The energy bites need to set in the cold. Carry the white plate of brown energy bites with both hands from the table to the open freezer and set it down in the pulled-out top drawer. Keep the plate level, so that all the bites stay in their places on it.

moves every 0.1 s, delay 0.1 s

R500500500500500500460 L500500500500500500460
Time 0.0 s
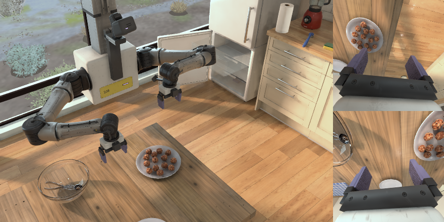C537 R444769519500600500579500561094e364735523 L507747589500600500579500561094e557713653

R502502502500500500460 L501504498500500500460
R505505504501501499460 L503510495499501501460
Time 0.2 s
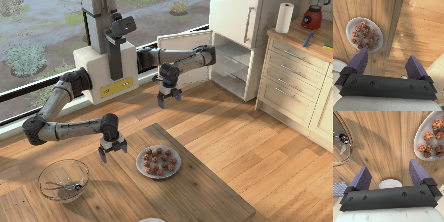C537 R445769519500600500579500561093e364735523 L507748589500600500579500561094e557714653

R510510508502502498500 L505519490499502502500
R515515512502503496460 L507529484498503503500
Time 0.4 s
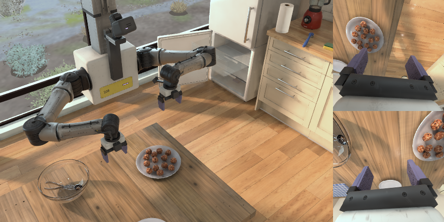C537 R446770520501600501580499560079e364735522 L508750588499600499580501560090e557715653

R520520516502503495460 L509537480497503504460
R523523518503504495460 L511543477497504505460
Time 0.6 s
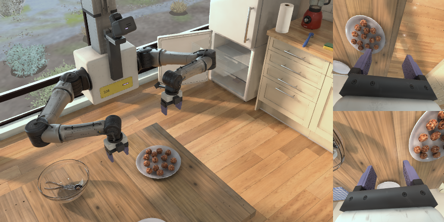C537 R450774523504600502581495558061e366737522 L510757584496600498581504558072e558719652

R524524520504504495461 L512546476496504505460
R523525520504504495500 L512546475496504505460e499527494
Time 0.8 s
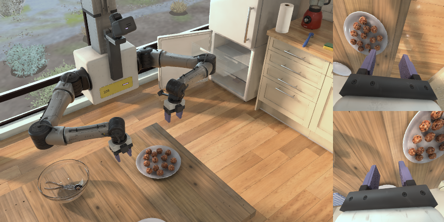C537 R455779527508600505583491555043e369740522 L512767579492600496583509555054e558725651

R522527518503504495500e514516501 L512546475496504505500
R520529516503504494500e511516502 L511547477496504505500
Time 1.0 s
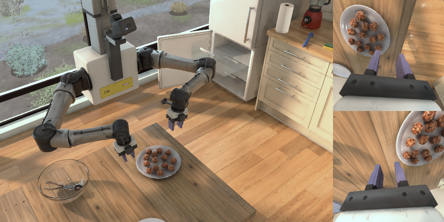C537 R460785531511599507584487553025e372744522 L515777573488599494584513553036e558732649

R516529512503504495500e507515502 L509546481496504505500
R510530509503503496500 L506544487497503504500
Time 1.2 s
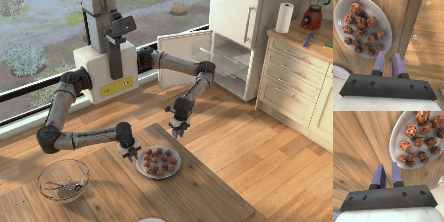C537 R465793535516598509585481549018e376749523 L518790568483598491585519549018e557740647

R506524506501502497500 L503534492498502502500
R503516502 L501523496
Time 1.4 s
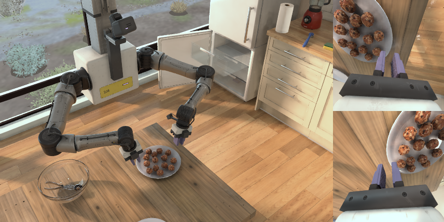C537 R466799537519598510586479547018e376753523 L518798566481598490586521547018e556745647

R501509500 L501513498
R500504499 L501505499
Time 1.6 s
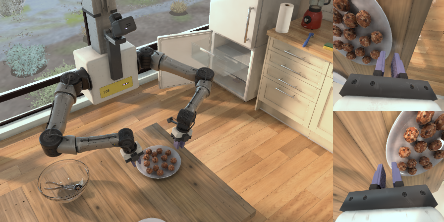C537 R466800537519598510586479547018e376753523 L519800566481598490586522547018e556746646

hold
hold
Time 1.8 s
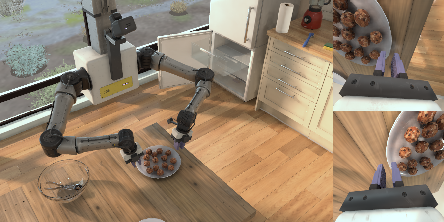C537 R466801537519598510586479547018e376754523 L519801565481598490586522547018e556747646

R500501500 L500501500
R500503501 L499503500
R501507501 L499507500
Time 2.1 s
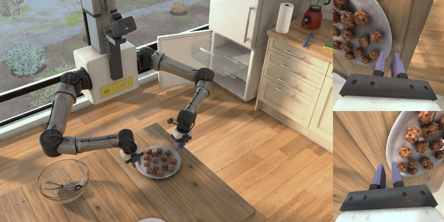C537 R466801537519598510586479547018e376754523 L519801565481598490586522547018e556747646

R502512502 L498512500
R503516502 L497516499
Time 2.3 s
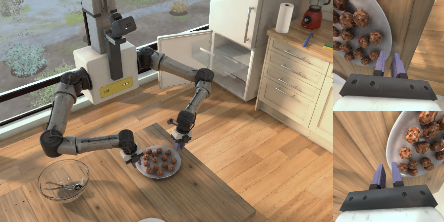C537 R467803537519598510586479547018e377755524 L519803565481598490586521547018e556748646

R504517502 L496518498
R504517502 L497518498
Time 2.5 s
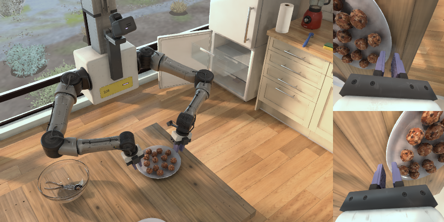C537 R467807537519598510586479547018e378757524 L518807565481598490586522547018e555751645

R503514501 L498513499
R502509501 L498508499
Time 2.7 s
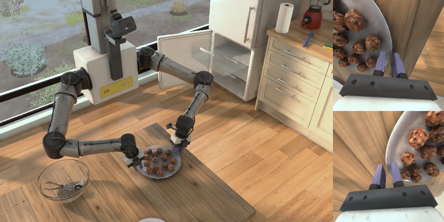C537 R468810538519598510586479547018e378758525 L517810565481598490586521547018e554752645

R501504501 L499504499
hold
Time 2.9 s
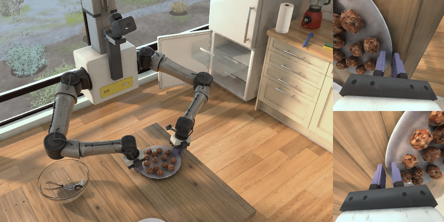C537 R469812538519598510585479547018e379760525 L517812565481598490586521547018e554753645

hold
R500500500500500500497 L500500500500500500497
L500500500500500500497
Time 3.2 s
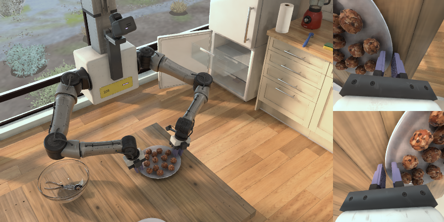C537 R469812538519598510586479547018e379760525 L517812564481598490586522547018e554753645

R500500500500500500497 L500500500500500500497
R499500499500500500497 L500500501500500500497
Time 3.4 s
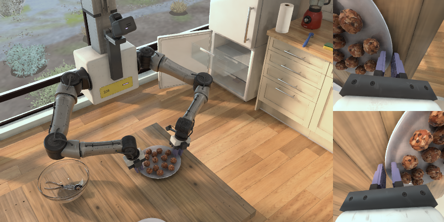C537 R469812538519598510585478547015e379760525 L517812564481598490586522547015e554753645

hold
R499501499500500501497 L501501501500500500497
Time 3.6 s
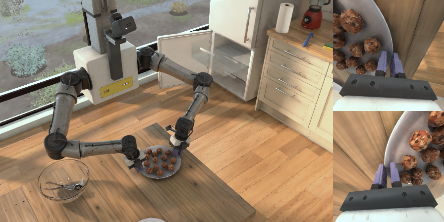C537 R469812538519598510585478548013e379760525 L517812564481598489586522547013e554753645

hold
R499502500500501500497 L501501501500500500497
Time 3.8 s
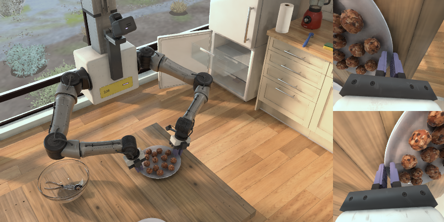C537 R469812538519598510585478548011e379760525 L517812564481598489585522547012e554753645

hold
hold
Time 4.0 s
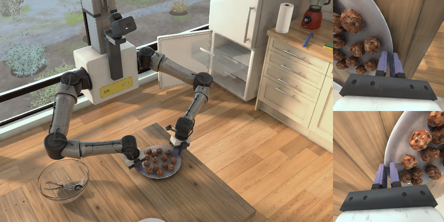C537 R469812538520598510585478547011e379760525 L517812564480597489585523547012e554753645

R499502500500500501500 L500502500
R501501501 L497501499501500499497
R504501502 L495500498
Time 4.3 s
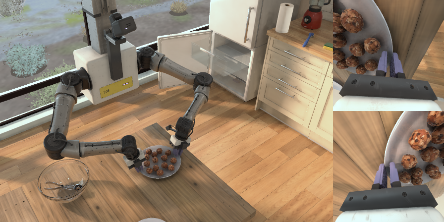C537 R469812538520597510585478547011e379760525 L517812564480597489585523547011e554754645

R504498503 L495498497
R504494503 L495494497
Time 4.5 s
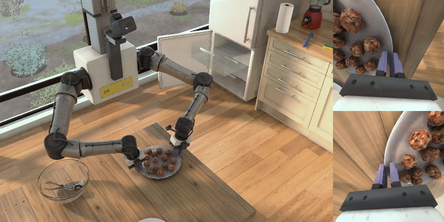C537 R469812538519598510586479547011e379760525 L517812564481598490585521548011e554753644

R504487503 L495487497
R505480503 L495480497
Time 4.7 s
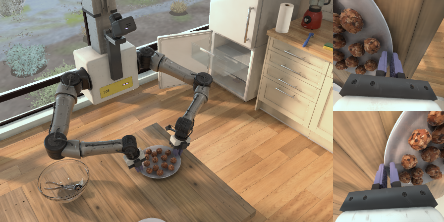C537 R469811538518598510586479547011e379759525 L517811565482598490585521548011e554753644

R507474504e506487497 L498474498499501501500
R510470507e507483496 L501470500
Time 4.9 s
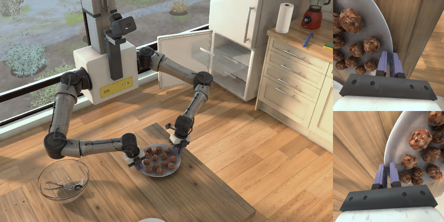C537 R469808538518598510586479547011e379758524 L516808565482598490585521548011e554751644

R516469512501501499500 L508469504499502500500
R522470518501502499500 L515470508499503500500
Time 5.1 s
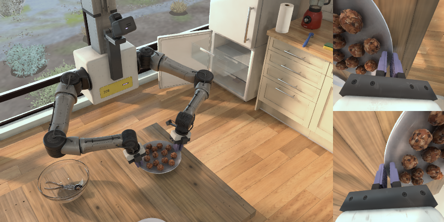C537 R470802539518598510586479546011e380754524 L517802565481598490586521547011e555748645

R531476526501502499500 L525476514499503501506e510485518
R537483531500503499500 L532483518499504501500
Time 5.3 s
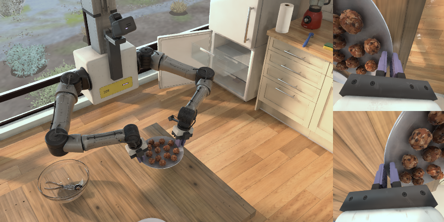C537 R475795543518598509587479544011e388751523 L523795568482598491587521545011e558743651

R540488534500504499500 L535489520499505501500
R540491535501504498500 L535491520500505501500
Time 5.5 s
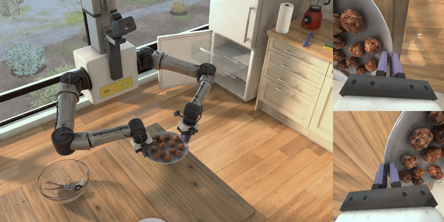C537 R480793548518598509588480542011e392751524 L529792572481598491588521543011e560743654

R540492534501504498500 L535492519500505501500
R541491534500504499500 L535492519499505501500
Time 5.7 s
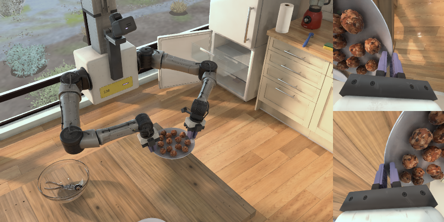C537 R488791554519598508590480539011e401751526 L537791577481598492590521539011e562742660

R542491534500504499500e546494516 L535492520499505501500e505494523
R542491535501504498500e545493518 L535492520499505501500e504493522
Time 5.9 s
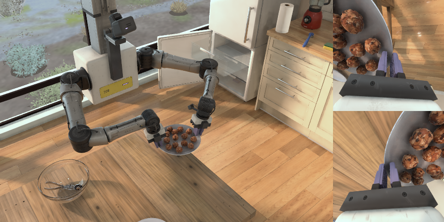C537 R497790563519598507592480534011e415750530 L548789583480598493591521535011e564741669

R541491534501504498500 L535492519499505501500e504494520
R540491534500504498500 L534493519499505501500
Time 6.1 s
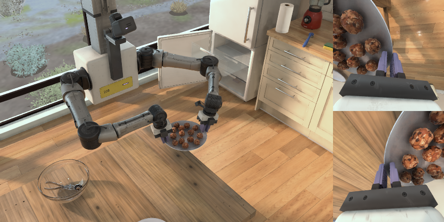C537 R503789568519598506593480532011e420749532 L555788587480598493592521532011e564740671

R541491535500504498500 L534492520499505500500
R541491535501504498500 L535492520499505500500
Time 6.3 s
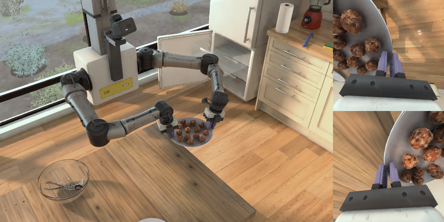C537 R511787574519598505594480528011e429749537 L563787591480598494593521529011e565739675

R542491534501504498500e540491532 L535492519500505501500
R541491533500504498500 L534493518500505501500
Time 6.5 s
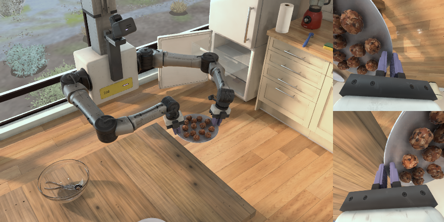C537 R521786583520598505595480524011e441747546 L573785598480598495595521525011e565738680

R539491532500504498500 L531493517499505501500
R535493530501503499500 L527495516499504501500
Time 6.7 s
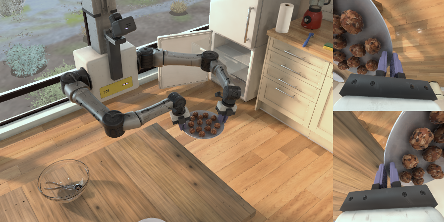C537 R529784589520598504596480520011e448746553 L582784602480598496596521521011e566737682

R531493526501502498500 L522494513499503501500
R527493522500502498500 L519495510500503501500
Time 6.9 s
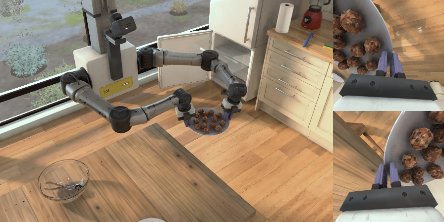C537 R535783595519598504596480518011e454745560 L588783606479598496596521518011e566737683

R524494519500502498500 L515496507500503501500
R520495515 L511497505
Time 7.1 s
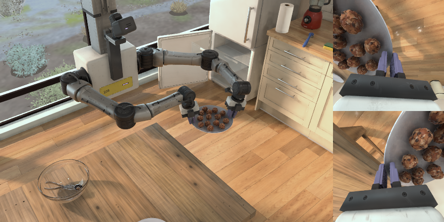C537 R538783598519598503597480516011e456744562 L592782608479598497596521517011e566737683

R515496512501500498500 L506497503499501501500
R511496509500500498500 L502497501499501501500
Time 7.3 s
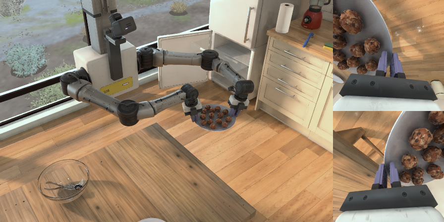C537 R542782601519598503597480515011e458744567 L595782610479598497597521516011e566737683

R508497505
hold
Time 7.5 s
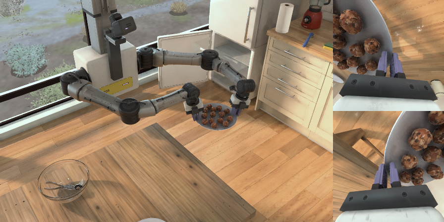C537 R543782602520598502597480514011e460743569 L597781612480598497597521515011e566737683

L495499496
R505497503501499498500
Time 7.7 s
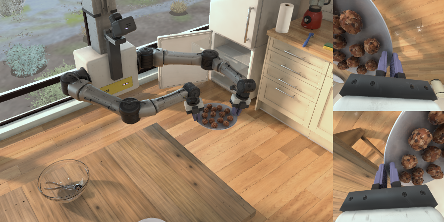C537 R544782602520598502597480514011e460743569 L597781612480598497597520515011e566737683

hold
B500503504
B500509510
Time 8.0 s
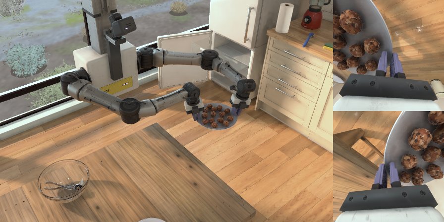C537 R544782603520598503597480514011e460743569 L597781612480598497597520515011e566737683

B500516517
B500522524
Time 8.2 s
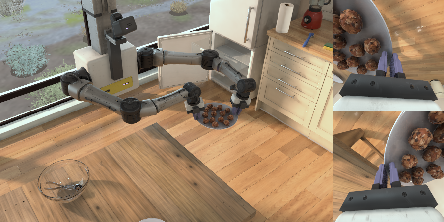C537 R545782605520598503597480515011e462743570 L599782614480598497597521516011e567737686

B501528531
R505498504 B502535538
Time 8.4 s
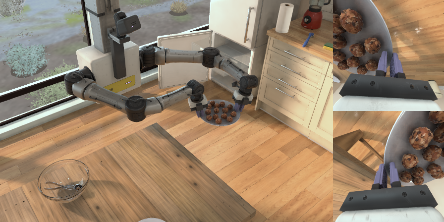C537 R553782615520598504596480520011e474743578 L606781627480598496596520521011e571737700

B503541543
B505546549
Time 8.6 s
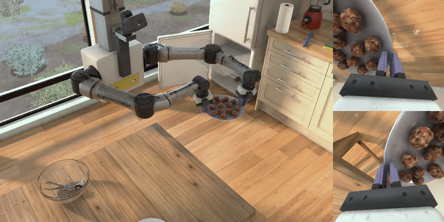C537 R562782627519598505595480525011e486743586 L614782642480598495594521526011e575737714

B507551554
B510556559
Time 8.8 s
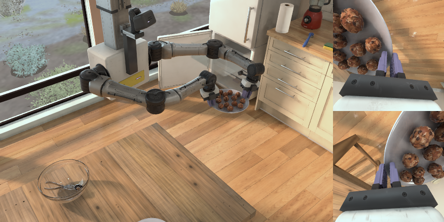C537 R570782639519598506593480531011e494743592 L621781658481598494593520532011e578737723

B514560562
B517563565
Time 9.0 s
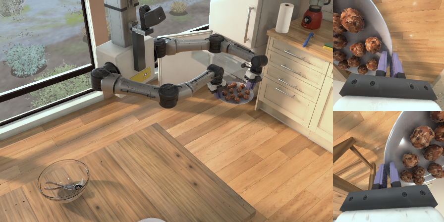C537 R582782658518598508590480539011e510743604 L631782681481598492590521540011e582737742

B521566568
B525566569
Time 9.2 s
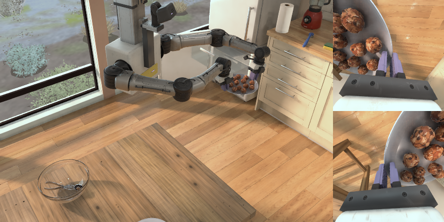C537 R598782686517598510585480550011e538743628 L645781715482598490584520550011e589737775

B529565571
B533564571
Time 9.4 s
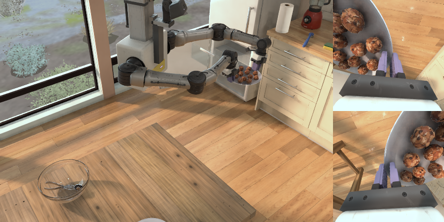C537 R608782704516598511580480556011e548743637 L651781737483598488580520557011e590737787

B536562570
B538558568
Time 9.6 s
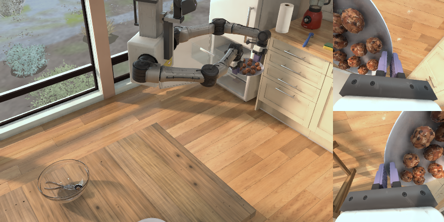C537 R621782735515598513572480566011e576743664 L660781773485598486571520567011e594737819

B540554567
B540549564
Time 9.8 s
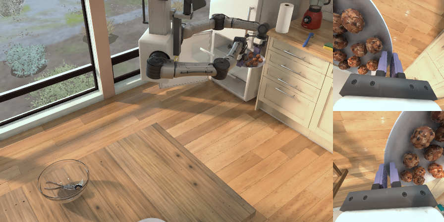C537 R628782752514598515567480572011e584743673 L664781793486598485566520573011e594737829

B539545561
B538539557
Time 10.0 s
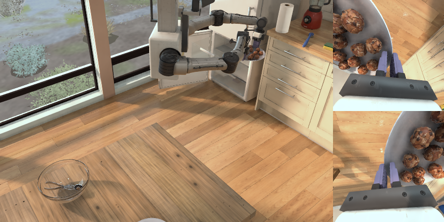C537 R637782779512598516557480579011e606743699 L667781824488598483556520580011e593737854

B537533552
B534528546
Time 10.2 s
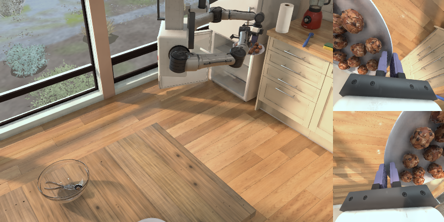C537 R640782793511598517552480583011e612743707 L668781840489598483551520584011e592737861

B530523541
B525519535
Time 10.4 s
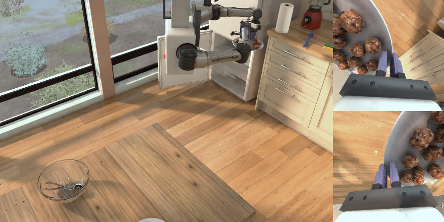C537 R644782807510598518546480587011e621743719 L668781856491598482545520587011e591737872

B521515528
B517510521
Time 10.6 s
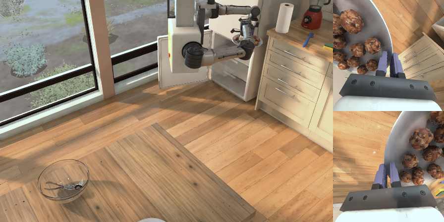C537 R645782818509598518541480589011e628743729 L667781868492598481540520589011e589737880

B511506515
B505503508
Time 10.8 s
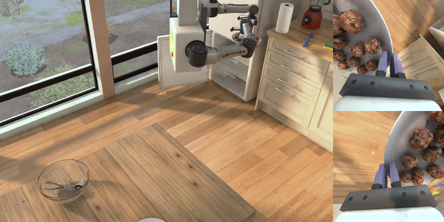C537 R646782825508598518538480590011e632743735 L666781875492598481537520591011e588737885

hold
hold
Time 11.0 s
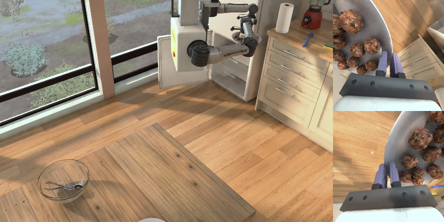C537 R647782827508598519537480591011e633743737 L666781878492598481536520591011e587737886

hold
hold
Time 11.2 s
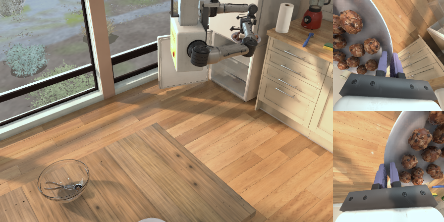C537 R646782827508598518537480591011e633743737 L665781878492598481536521591011e587737886

hold
hold
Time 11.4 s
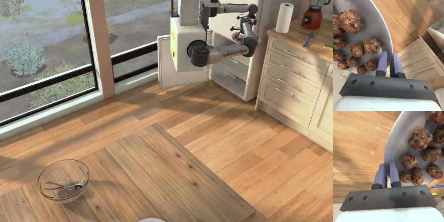C537 R646782827508598518537480591011e633743737 L665781878492598481536520591011e587737886

hold
hold
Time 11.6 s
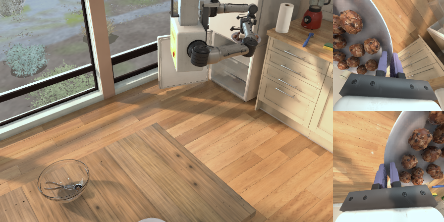C537 R646782827508598519537480591011e633743737 L665781878492598481536520591011e587737886

B503502504
B508505511
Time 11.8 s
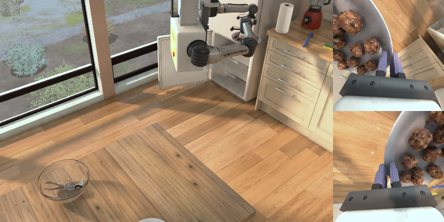C537 R646782827508598518537480591011e634743738 L665781878492598481536521591011e587737887

B514508518
B520511525
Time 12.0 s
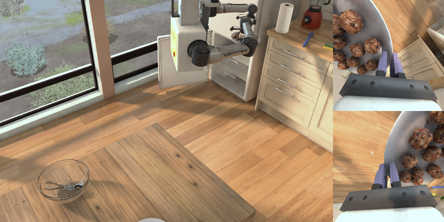C537 R646782830507598519535480592011e636743742 L664782882493598481534521592011e586737890

B525514532
B531516539
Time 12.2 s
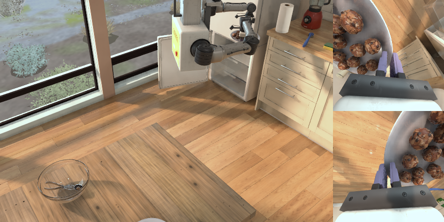C537 R647782836507598519532480593011e639743746 L663782888493598481531521593011e585737893

B537517545
B543519550
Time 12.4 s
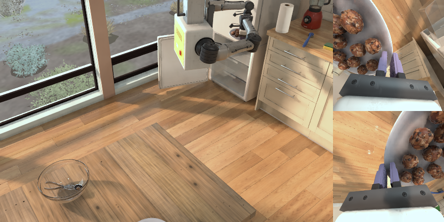C537 R648782846506598519527480594011e645743756 L661782899494598480526521594011e583737899

B548520554
B553519559
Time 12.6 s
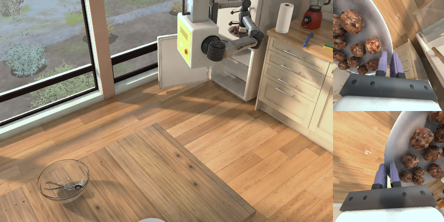C537 R649782860504598519520480596011e652743770 L658782913496598480519521596011e580737908

B558517563
B563516566
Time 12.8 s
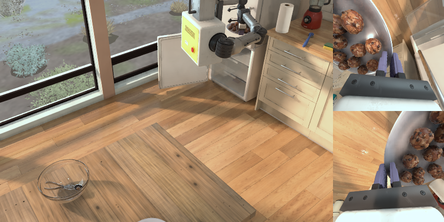C537 R649782879502598520509480598011e665743795 L653781934498598480508520598011e575737921

B567514568
B570511570
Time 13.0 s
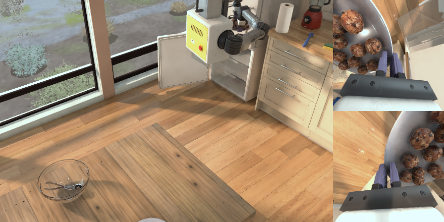C537 R649782892500598520501480598011e670743804 L649782946500598479500521598011e573737926

B572507572
B571503571
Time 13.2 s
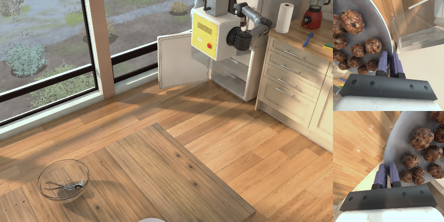C537 R649782909498598520491480598011e679743823 L642781963502598480490520597011e569737934

B571500571
B569496569
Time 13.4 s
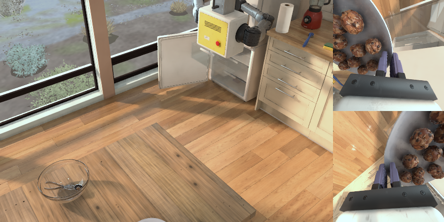C537 R648782924496598520480480596011e687743843 L636781977504598480479521596011e566737941

B567492568
B563489565
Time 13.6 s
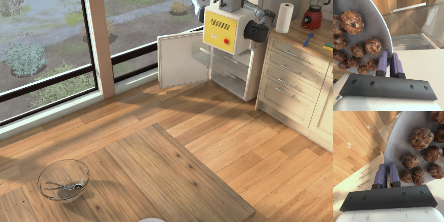C537 R646782938494598519470480593011e693743861 L628781989506598481469520593011e563737946

B558487561
B553485557
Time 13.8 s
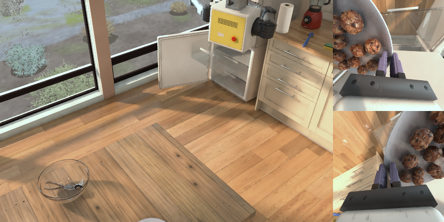C537 R644782950492598518461480590011e699743878 L621781999508598481460520589011e560737949

B547484553
B541485548
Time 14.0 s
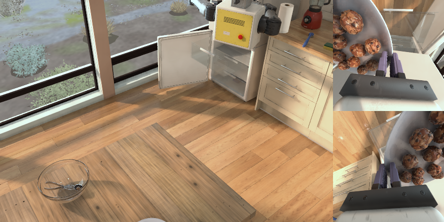C537 R641782960490598517451480585011e704743897 L613781999510598482451520584011e558737950

B535486542
B529486536
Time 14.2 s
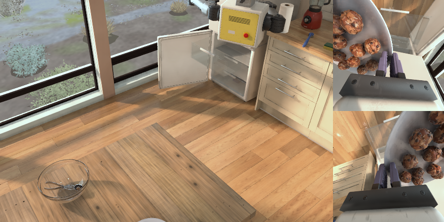C537 R640782965489598517447480582011e705743902 L609781999511598483446521582011e557737950

B523488529
B518491522
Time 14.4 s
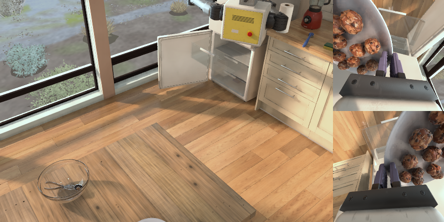C537 R638782969488598516442480579011e707743910 L604781999512598484441520578011e556737950

B512493515
B506496508
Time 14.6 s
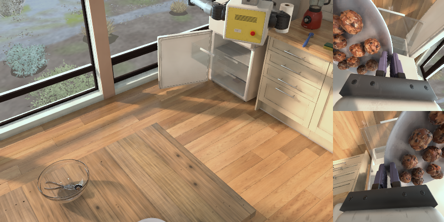C537 R637782971488598516439480577011e707743915 L602781999513598484439521576011e555737949

hold
hold
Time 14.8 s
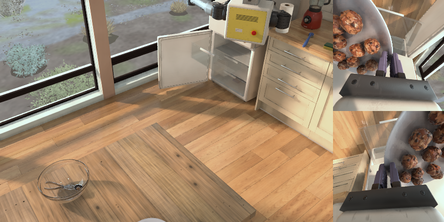C537 R636782972488598516438480576011e708743917 L601781999513598484438520575011e555737949

hold
hold
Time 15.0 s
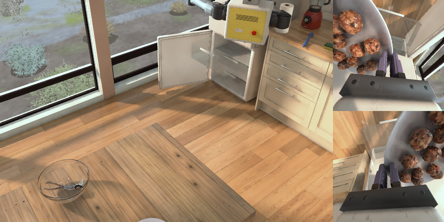C537 R636782972488598516438480576011e708743917 L601781999513598484438521575011e555737949

hold
L506500498
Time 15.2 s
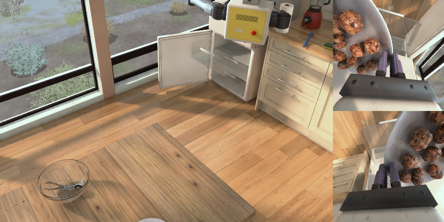C537 R636782972488598516438480576011e708743917 L601781999513598484438520575011e555737949

R495501503e497503500 L506502498e501504501
R495505503e497507500 L506506497e501508500
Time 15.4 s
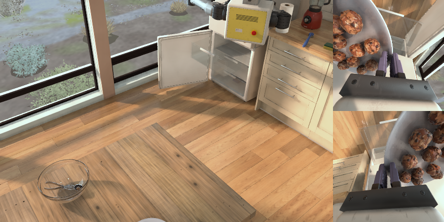C537 R636782972488598516438480576011e708743917 L601782999513598484438521575011e555737949

R495508502e498510500 L506510497e501512500
R495511502e498513500 L506513497e501514500
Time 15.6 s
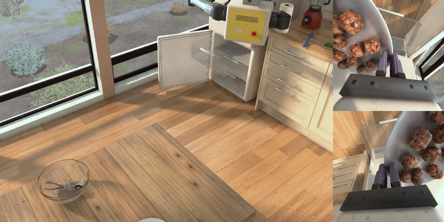C537 R636784972488598516438480576011e708745917 L601783999513598484438520575011e555739949

R495516503e497518500 L506517497e501518500
R496518503e497520500 L506519497e501521500
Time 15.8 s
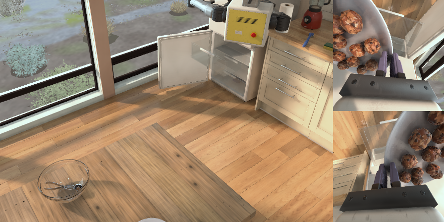C537 R636787972488598516438480576011e708748917 L601786999513598484438520575011e555742949

R495522503e497522500 L506523497e501522500
R495522502e498522500 L506524498e501521501
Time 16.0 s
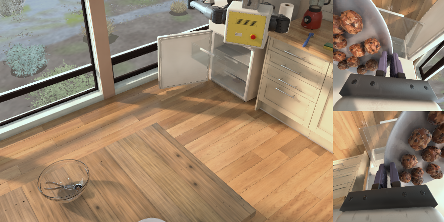C537 R636791972488598516438480576011e708753917 L601791999513598484438520575011e555746949

R495521502e498522500 L506522498e501522501
R496520503e498521500 L506520498e501523500
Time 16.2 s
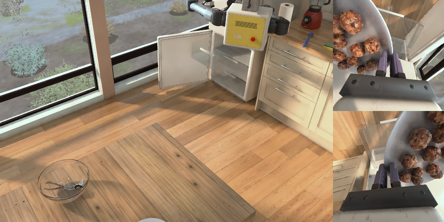C537 R636797972488598516438480576011e708758917 L601796999513598484438521575011e555751949

R496519503e497520500 L506519498e501521500
R495515503e497517500 L506516497e501517500
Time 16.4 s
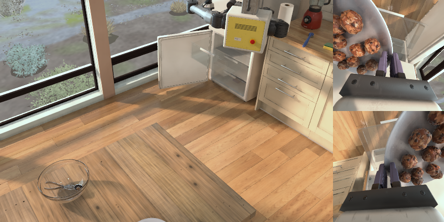C537 R636802972487598516438480576011e708763917 L601801999513598484438520575011e555756949

R495515503e497517500 L506516498e500518500
R495517503e497519500 L506519498e501521500
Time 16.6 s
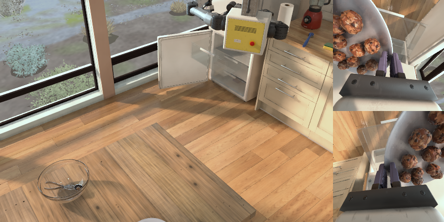C537 R636807972488598516438480576011e708769917 L601806999513598484438520575011e555762949

R495516502e497518500 L506518497e501519500
R495513502e498515500 L506515497e501516500
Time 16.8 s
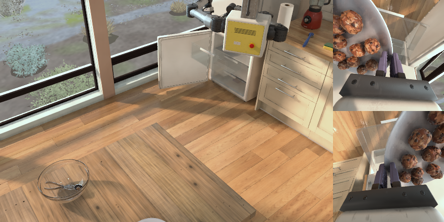C537 R636810972488598516438480576011e708771917 L601810999513598484438520575011e555764949

R495514503e498516500 L506515498e501517501
R496517503e498520500 L506518498e501520501
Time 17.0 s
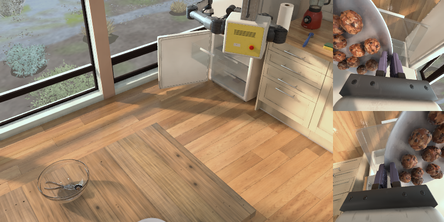C537 R636814972488598516438480576011e708774917 L601813999513598484438521575011e555768949

R496517503e498519500 L506517498e501520500
R496518502e497519500 L506519497e500520501
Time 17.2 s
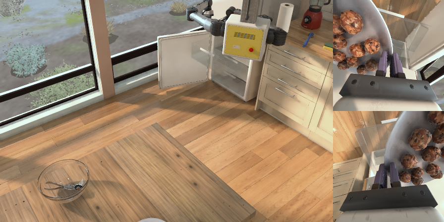C537 R636819972488598516438480576011e708781917 L601819999513598484438521575011e555774949

R495516503e497518500 L506517498e501518500
R495516503e497518500 L506517498e501519501
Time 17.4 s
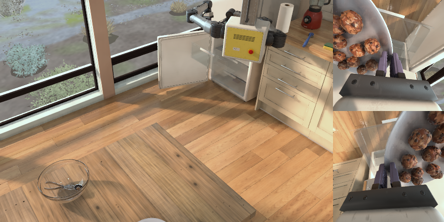C537 R636823972488598516438480576011e708785917 L601823999513598484438521575011e555778949

R495516503e497518500 L506516498e501519501
R495516503e497518500 L506518498e501519500
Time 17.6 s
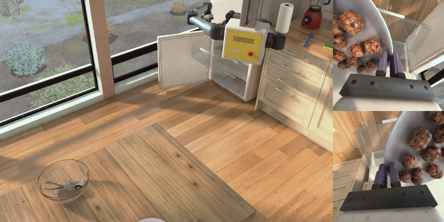C537 R636826972488598516438480576011e708787917 L601826999513598484438520575011e555780949

R495516502e497518500 L506518498e500520501
R495518502e498519500 L506519498e501521500
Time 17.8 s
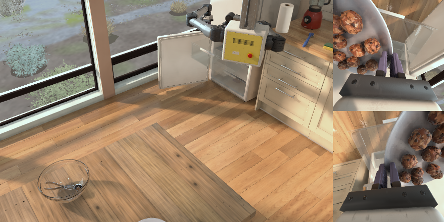C537 R636831972488598516438480576011e708793917 L601831999513598484438521575011e555787949

R496518503e498519500 L506518498e501520500
R496517503e498519500 L506518498e501519500
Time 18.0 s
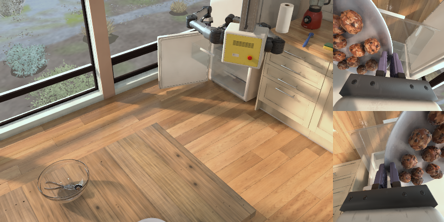C537 R636835972488598516438480576011e708796917 L601834999513598484438521575011e555789949

R496517503e497519500 L506518498e500520501
R495518503e497520500 L506519498e501520500
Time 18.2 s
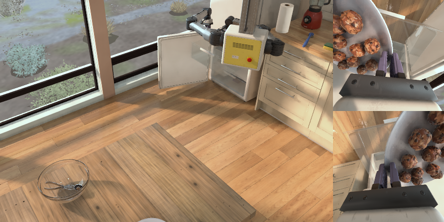C537 R636840972487598516438480576011e708802917 L601840999513598484438521575011e555795949

R495518502e497520500 L506519497e500521501
R495519502e498521500 L506520497e500522500
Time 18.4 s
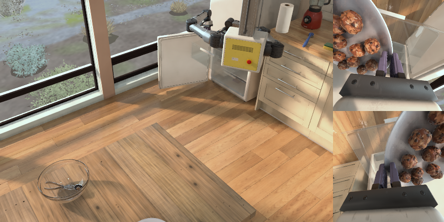C537 R636845972488598516438480576011e708807917 L601844999513598484438520575011e555800949

R496519503e497521500 L506520498e501522500
R496516503e497518500 L506517498e501519501
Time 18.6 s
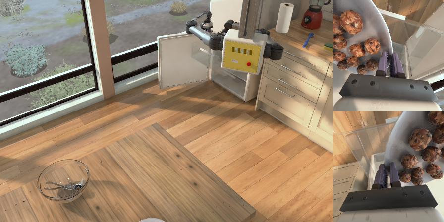C537 R636848972488598516438480576011e708809917 L601848999513598484438520575011e555802949

R495514503e497516500 L506516498e501517500
R495513503e497515500 L506515498e500516500
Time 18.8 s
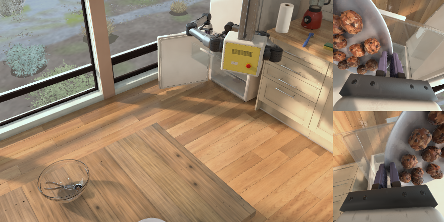C537 R636853972488598516438480576011e708815917 L601853999513598484438521575011e555808949

R495514503e497515500 L506515498e500516501
R495515503e498516500 L506516498e501517500
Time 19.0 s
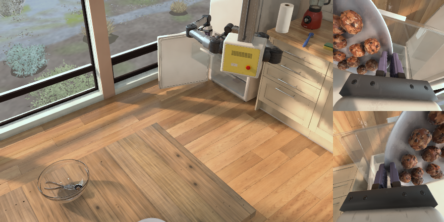C537 R636857972488598516438480576011e708819917 L601856999513598484438521575011e555812949

R495515503e498518500 L506516498e501519500
R495513503e497517500 L506514497e500519501
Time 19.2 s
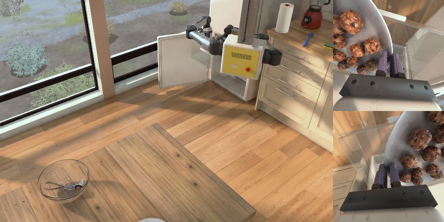C537 R636860972488598516438480576011e708821917 L601859999513598484438520575011e555814949

R495510503e498514500 L506511497e500516500
R495506503e498509500 L506507498e501510500
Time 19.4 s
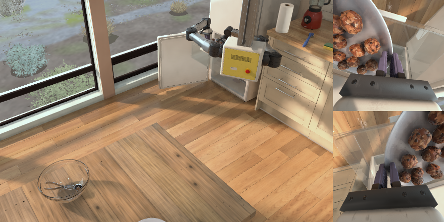C537 R636863972488598516438480576011e708825917 L601863999513598484438520575011e555818949

R495502503e498504500 L506503498e502505500
Re497500500
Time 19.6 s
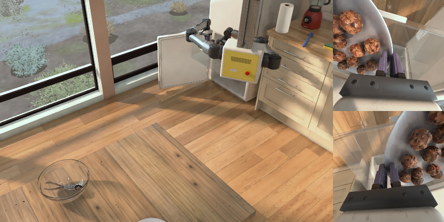C537 R636865972488598516438480576011e708827917 L601865999513598484438520575011e555820949

L506500498
hold
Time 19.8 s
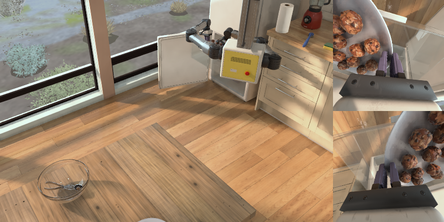C537 R636866972488598516438480576011e708827917 L601865999513598484438520575011e555821949

hold
hold
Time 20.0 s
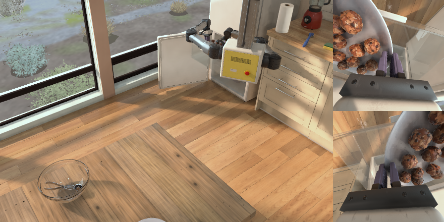C537 R636866972488598516438480576011e708827917 L601865999513598484438520575011e555821949

Re497495501
Re499486501
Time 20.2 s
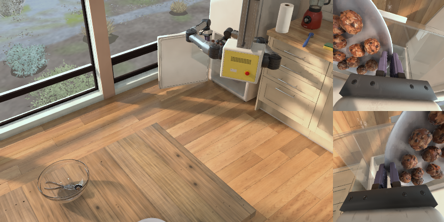C537 R636866972488598516438480576011e708827917 L601865999513598484438520575011e555821949

Re500477501
Re499471501 Le501500501
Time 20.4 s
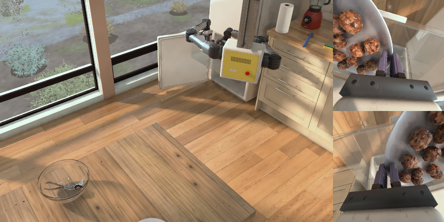C537 R636866972488598516438480576011e708825917 L601865999513598484438520575011e555821949

Re496470500
Re495474499
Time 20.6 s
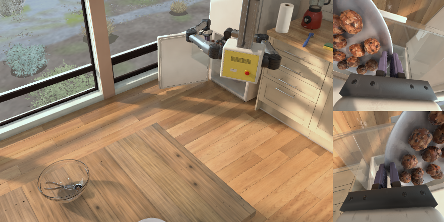C537 R636866972488598516438480576011e708815917 L601865999513598484438520575011e555821949

hold
hold
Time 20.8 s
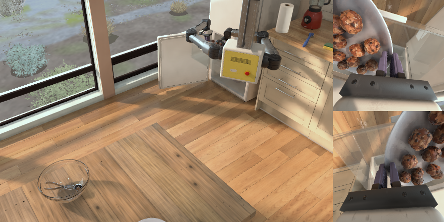C537 R636866972488598516438480576011e708813917 L601865999513598484438520575011e555821949

hold
R498498505 L509499500499501499500
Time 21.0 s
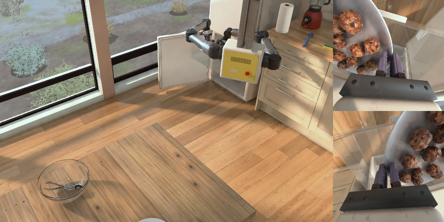C537 R636866972488598516438480576011e708812917 L601865999513598484438520575011e555821949

R500498507501500501500 L512499503
R503498510501501501500e498498500 L516499507499502499500
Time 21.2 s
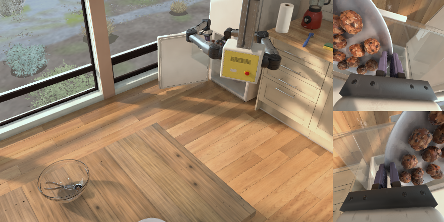C537 R636866972488598516439480576011e708812917 L601865999513598484438520576011e556821949

R506499514502501501500e499498500 L519500511499503499500
R510500517502502501500 L523502514500503499500
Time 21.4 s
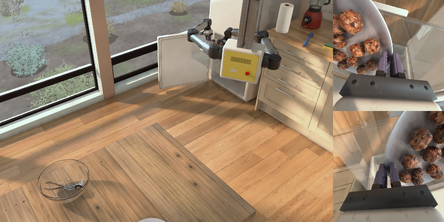C537 R638866974488598516440480577011e708812917 L604866999512598483439521577011e559821951

R512504518501503501500 L527505516500503499500
R513513518501502501500 L528514516499503499500
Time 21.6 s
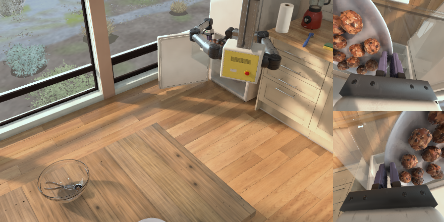C537 R641867977488598516442480579011e709812917 L607866999512598484441520578011e564821953

R513522516502501501500 L527523513499503499500
R509530510 L521532505
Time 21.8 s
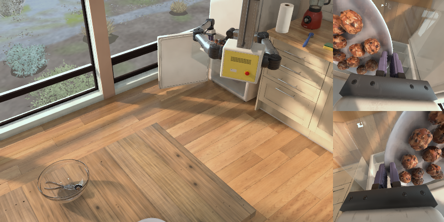C537 R645871980489598516443480580011e709815917 L612870999512598483443521579011e572822956

R504534503 L514536498
R500536500501499502500e500520500 L509538494499499499500
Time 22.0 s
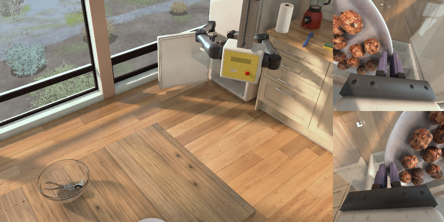C537 R648878981489598517444480580011e710819918 L615877999511598483443521580011e577826958

R499536500e499520499 L508537494
R500535501501498501500e498520498 L509537495
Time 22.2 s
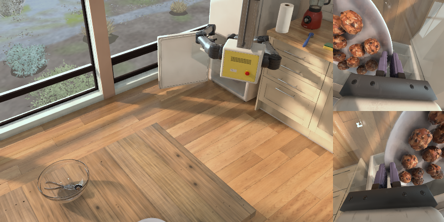C537 R648886980488598517444480580011e711823917 L615886999512598483443521579011e578830957

R501535502e497521497 L510537495500499499500
R501535502502498501500e496522497 L510537495
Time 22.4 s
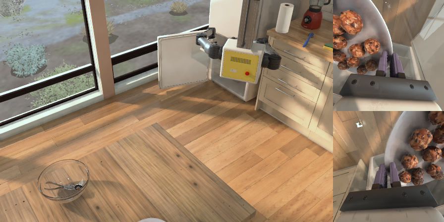C537 R649895980488598516443480579010e711828917 L616894999512598483442521579011e580834957

R500535501501498501500e493522497 L509537494499499499500
R499530501 L508533494
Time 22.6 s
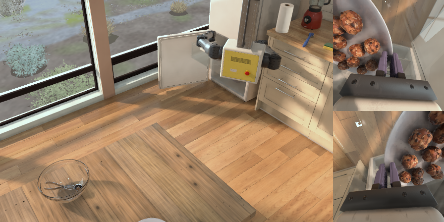C537 R651905980488598516442480579011e710835916 L617904999512598483441521578011e582839957

R497524502 L507527496
R497518503502499501500 L507520497
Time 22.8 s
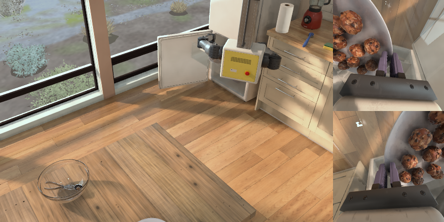C537 R651909979488598516442480579011e709837916 L617909999512598483441521578011e583841956

R497513503 L507515498
R496507503 L507509498
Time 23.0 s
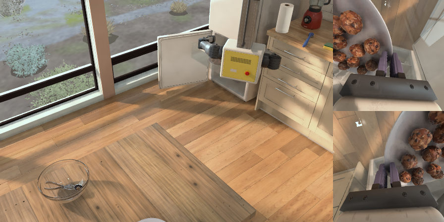C537 R651914979488598517442480579010e708841915 L617914999512598483441521578011e586845956

R496504504501499501500 L506506498
R496502504 L506505498
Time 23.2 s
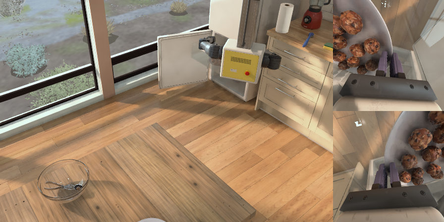C537 R651916979488598517442480579010e708842915 L617915999512598483441521578011e586845956

R495501503 L506504499
R495501503 L506504499
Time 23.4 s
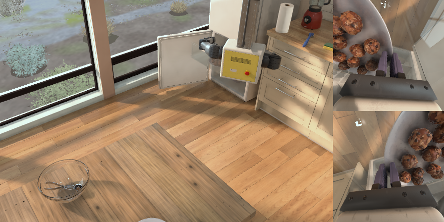C537 R651917979488598516441480578010e708843914 L617916999512598483441521578011e587846956

R496501503 L506503499
R496500502 L505502499
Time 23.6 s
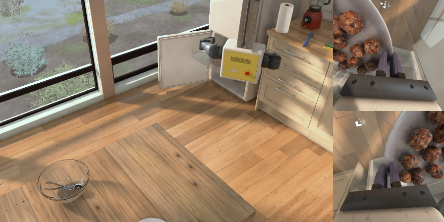C537 R651918979488598517441480578011e707843914 L617917999512598483441521578011e588846956

R497500502 L505501499
L505501499
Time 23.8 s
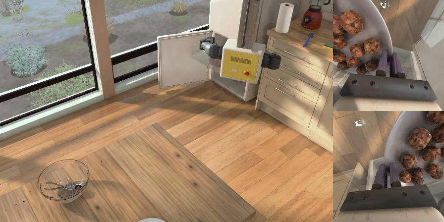C537 R651918979488598517441479578010e707844914 L617917999512598483441521578011e589847956

hold
hold
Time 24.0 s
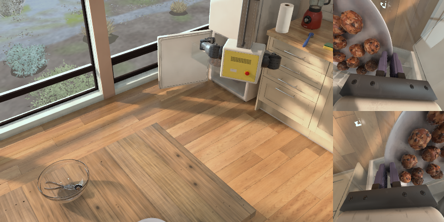C537 R651918979488598517441479578010e707844914 L617918999512598483441521578011e589847956

hold
R497500502501499501504 L505500499500499499510
L505500499500499499504
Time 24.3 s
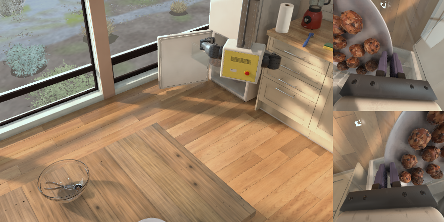C537 R651918979488598517441479578010e707844914 L617918999512598483441521578011e589847956

R498500501 L504499500
R500499498 L501498502
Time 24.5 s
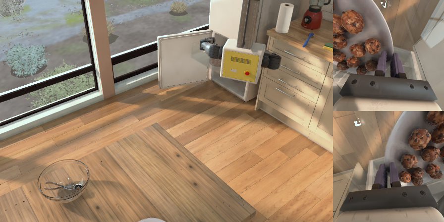C537 R651917979488598518441478578010e708843914 L618918999513598483441521578019e589847956

R502495496 L497495504
R502489498 L498490503500500500497
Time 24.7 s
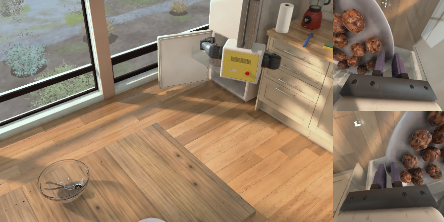C537 R651917979487598518441478578014e708843914 L618917999513598483441522578016e590847956

R500482499 L499481502500501500500
R498473501499501500500e505480504 L499472502e487482503
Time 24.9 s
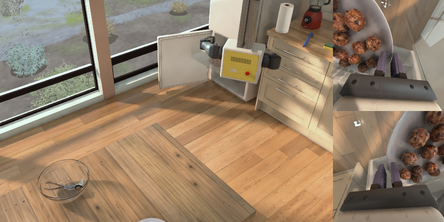C537 R652914978487598518441478578014e710842915 L618914999513598483441521578015e589846956

R496462503 L498462502500501500500
R493454505500501500500 L498453503500501500500
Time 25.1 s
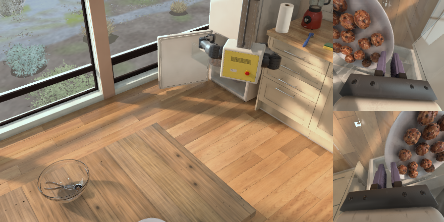C537 R651905979487598517442479578014e712835916 L617905999513598483442521578018e584840957

R492450506500502500500 L497449503500501500500
R492448505e497468503 L497449503500501500500
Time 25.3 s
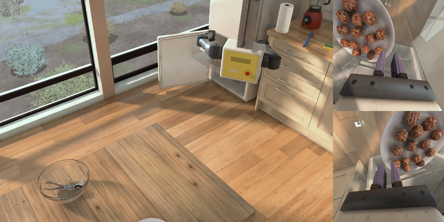C537 R649897980487598518442478579014e712832916 L617897999513598483442521579018e582837957

R491448502500501500500 L495449503499502500500
R490450500500501500500 L492449502
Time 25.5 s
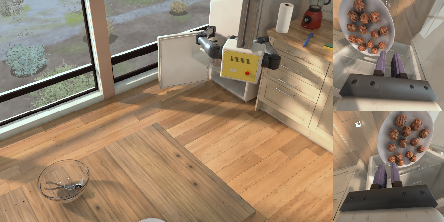C537 R647883980488598518443478579014e712822917 L616883999512598483443521580018e579829958

R485452496 L487451497500501500497e482475497
R480454489 L480454491e473476494
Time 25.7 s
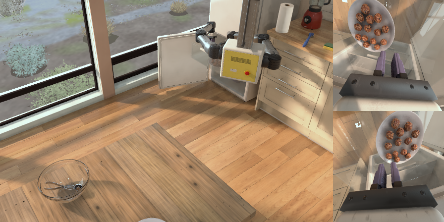C537 R645872980488598518444478580014e710816917 L613872999512598483444521580018e575824957

R477460484 L476460487e470481491
R479468484 L477469486e474487491
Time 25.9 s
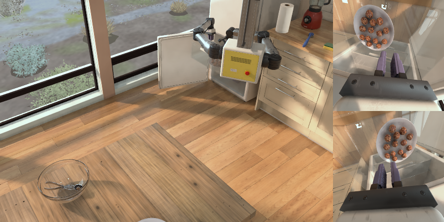C537 R641865977488598518444478580014e710813917 L609864999512598483444521580015e572821956

R484477487 L483477488e479490491
R490484490 L489484492
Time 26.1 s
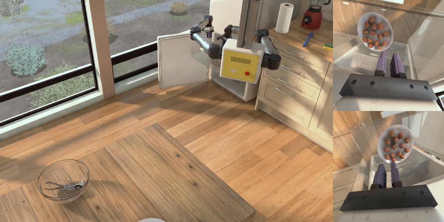C537 R636858974488598518444478580014e708808917 L604858999512598483444521580015e566818954

R494491494 L494491495
R497496498500501500500 L498496498
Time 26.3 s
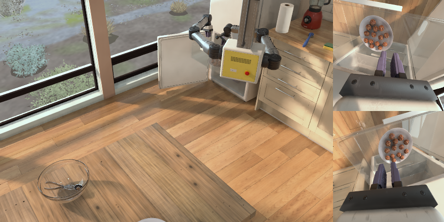C537 R634855972488598518444478580014e707806917 L602855999512598483444521580015e562817953

hold
hold
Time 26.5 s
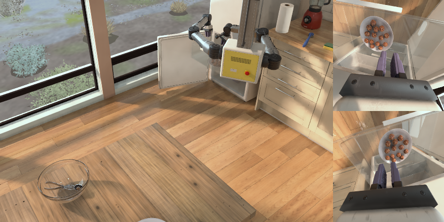C537 R634855972488598518444478580014e706805917 L602855999512598483444521580015e561816952

hold
R501500501
hold
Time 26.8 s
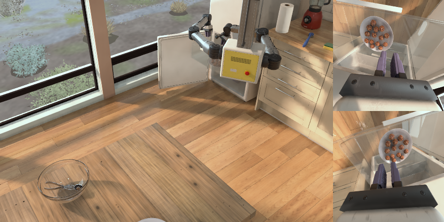C537 R634855972488598518444478580014e706805917 L602855999512598482444521580015e562816952

hold
hold
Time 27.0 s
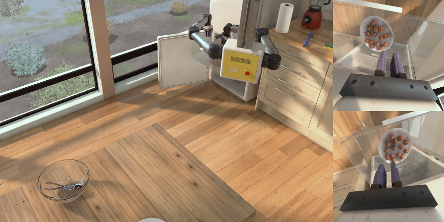C537 R634855972488598518444478580014e706805917 L602855999512598482444521580015e562816952

hold
hold
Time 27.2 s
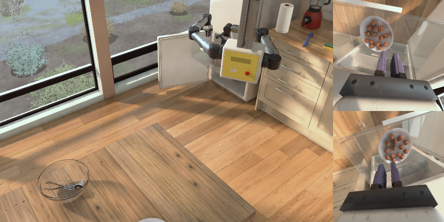C537 R634855972488598518444478580014e706805917 L602855999512598482444521580015e562816952

hold
hold
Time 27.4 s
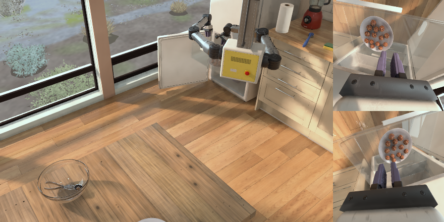C537 R634855972488598518444478580014e706805917 L602855999512598482444521580015e562816952

hold
hold
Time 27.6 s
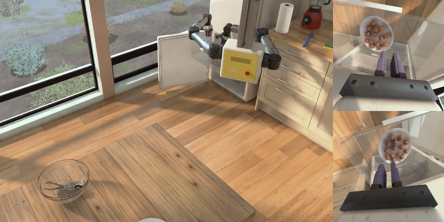C537 R634855972488598518444478580014e706805917 L602855999512598482444521580015e562816952

done
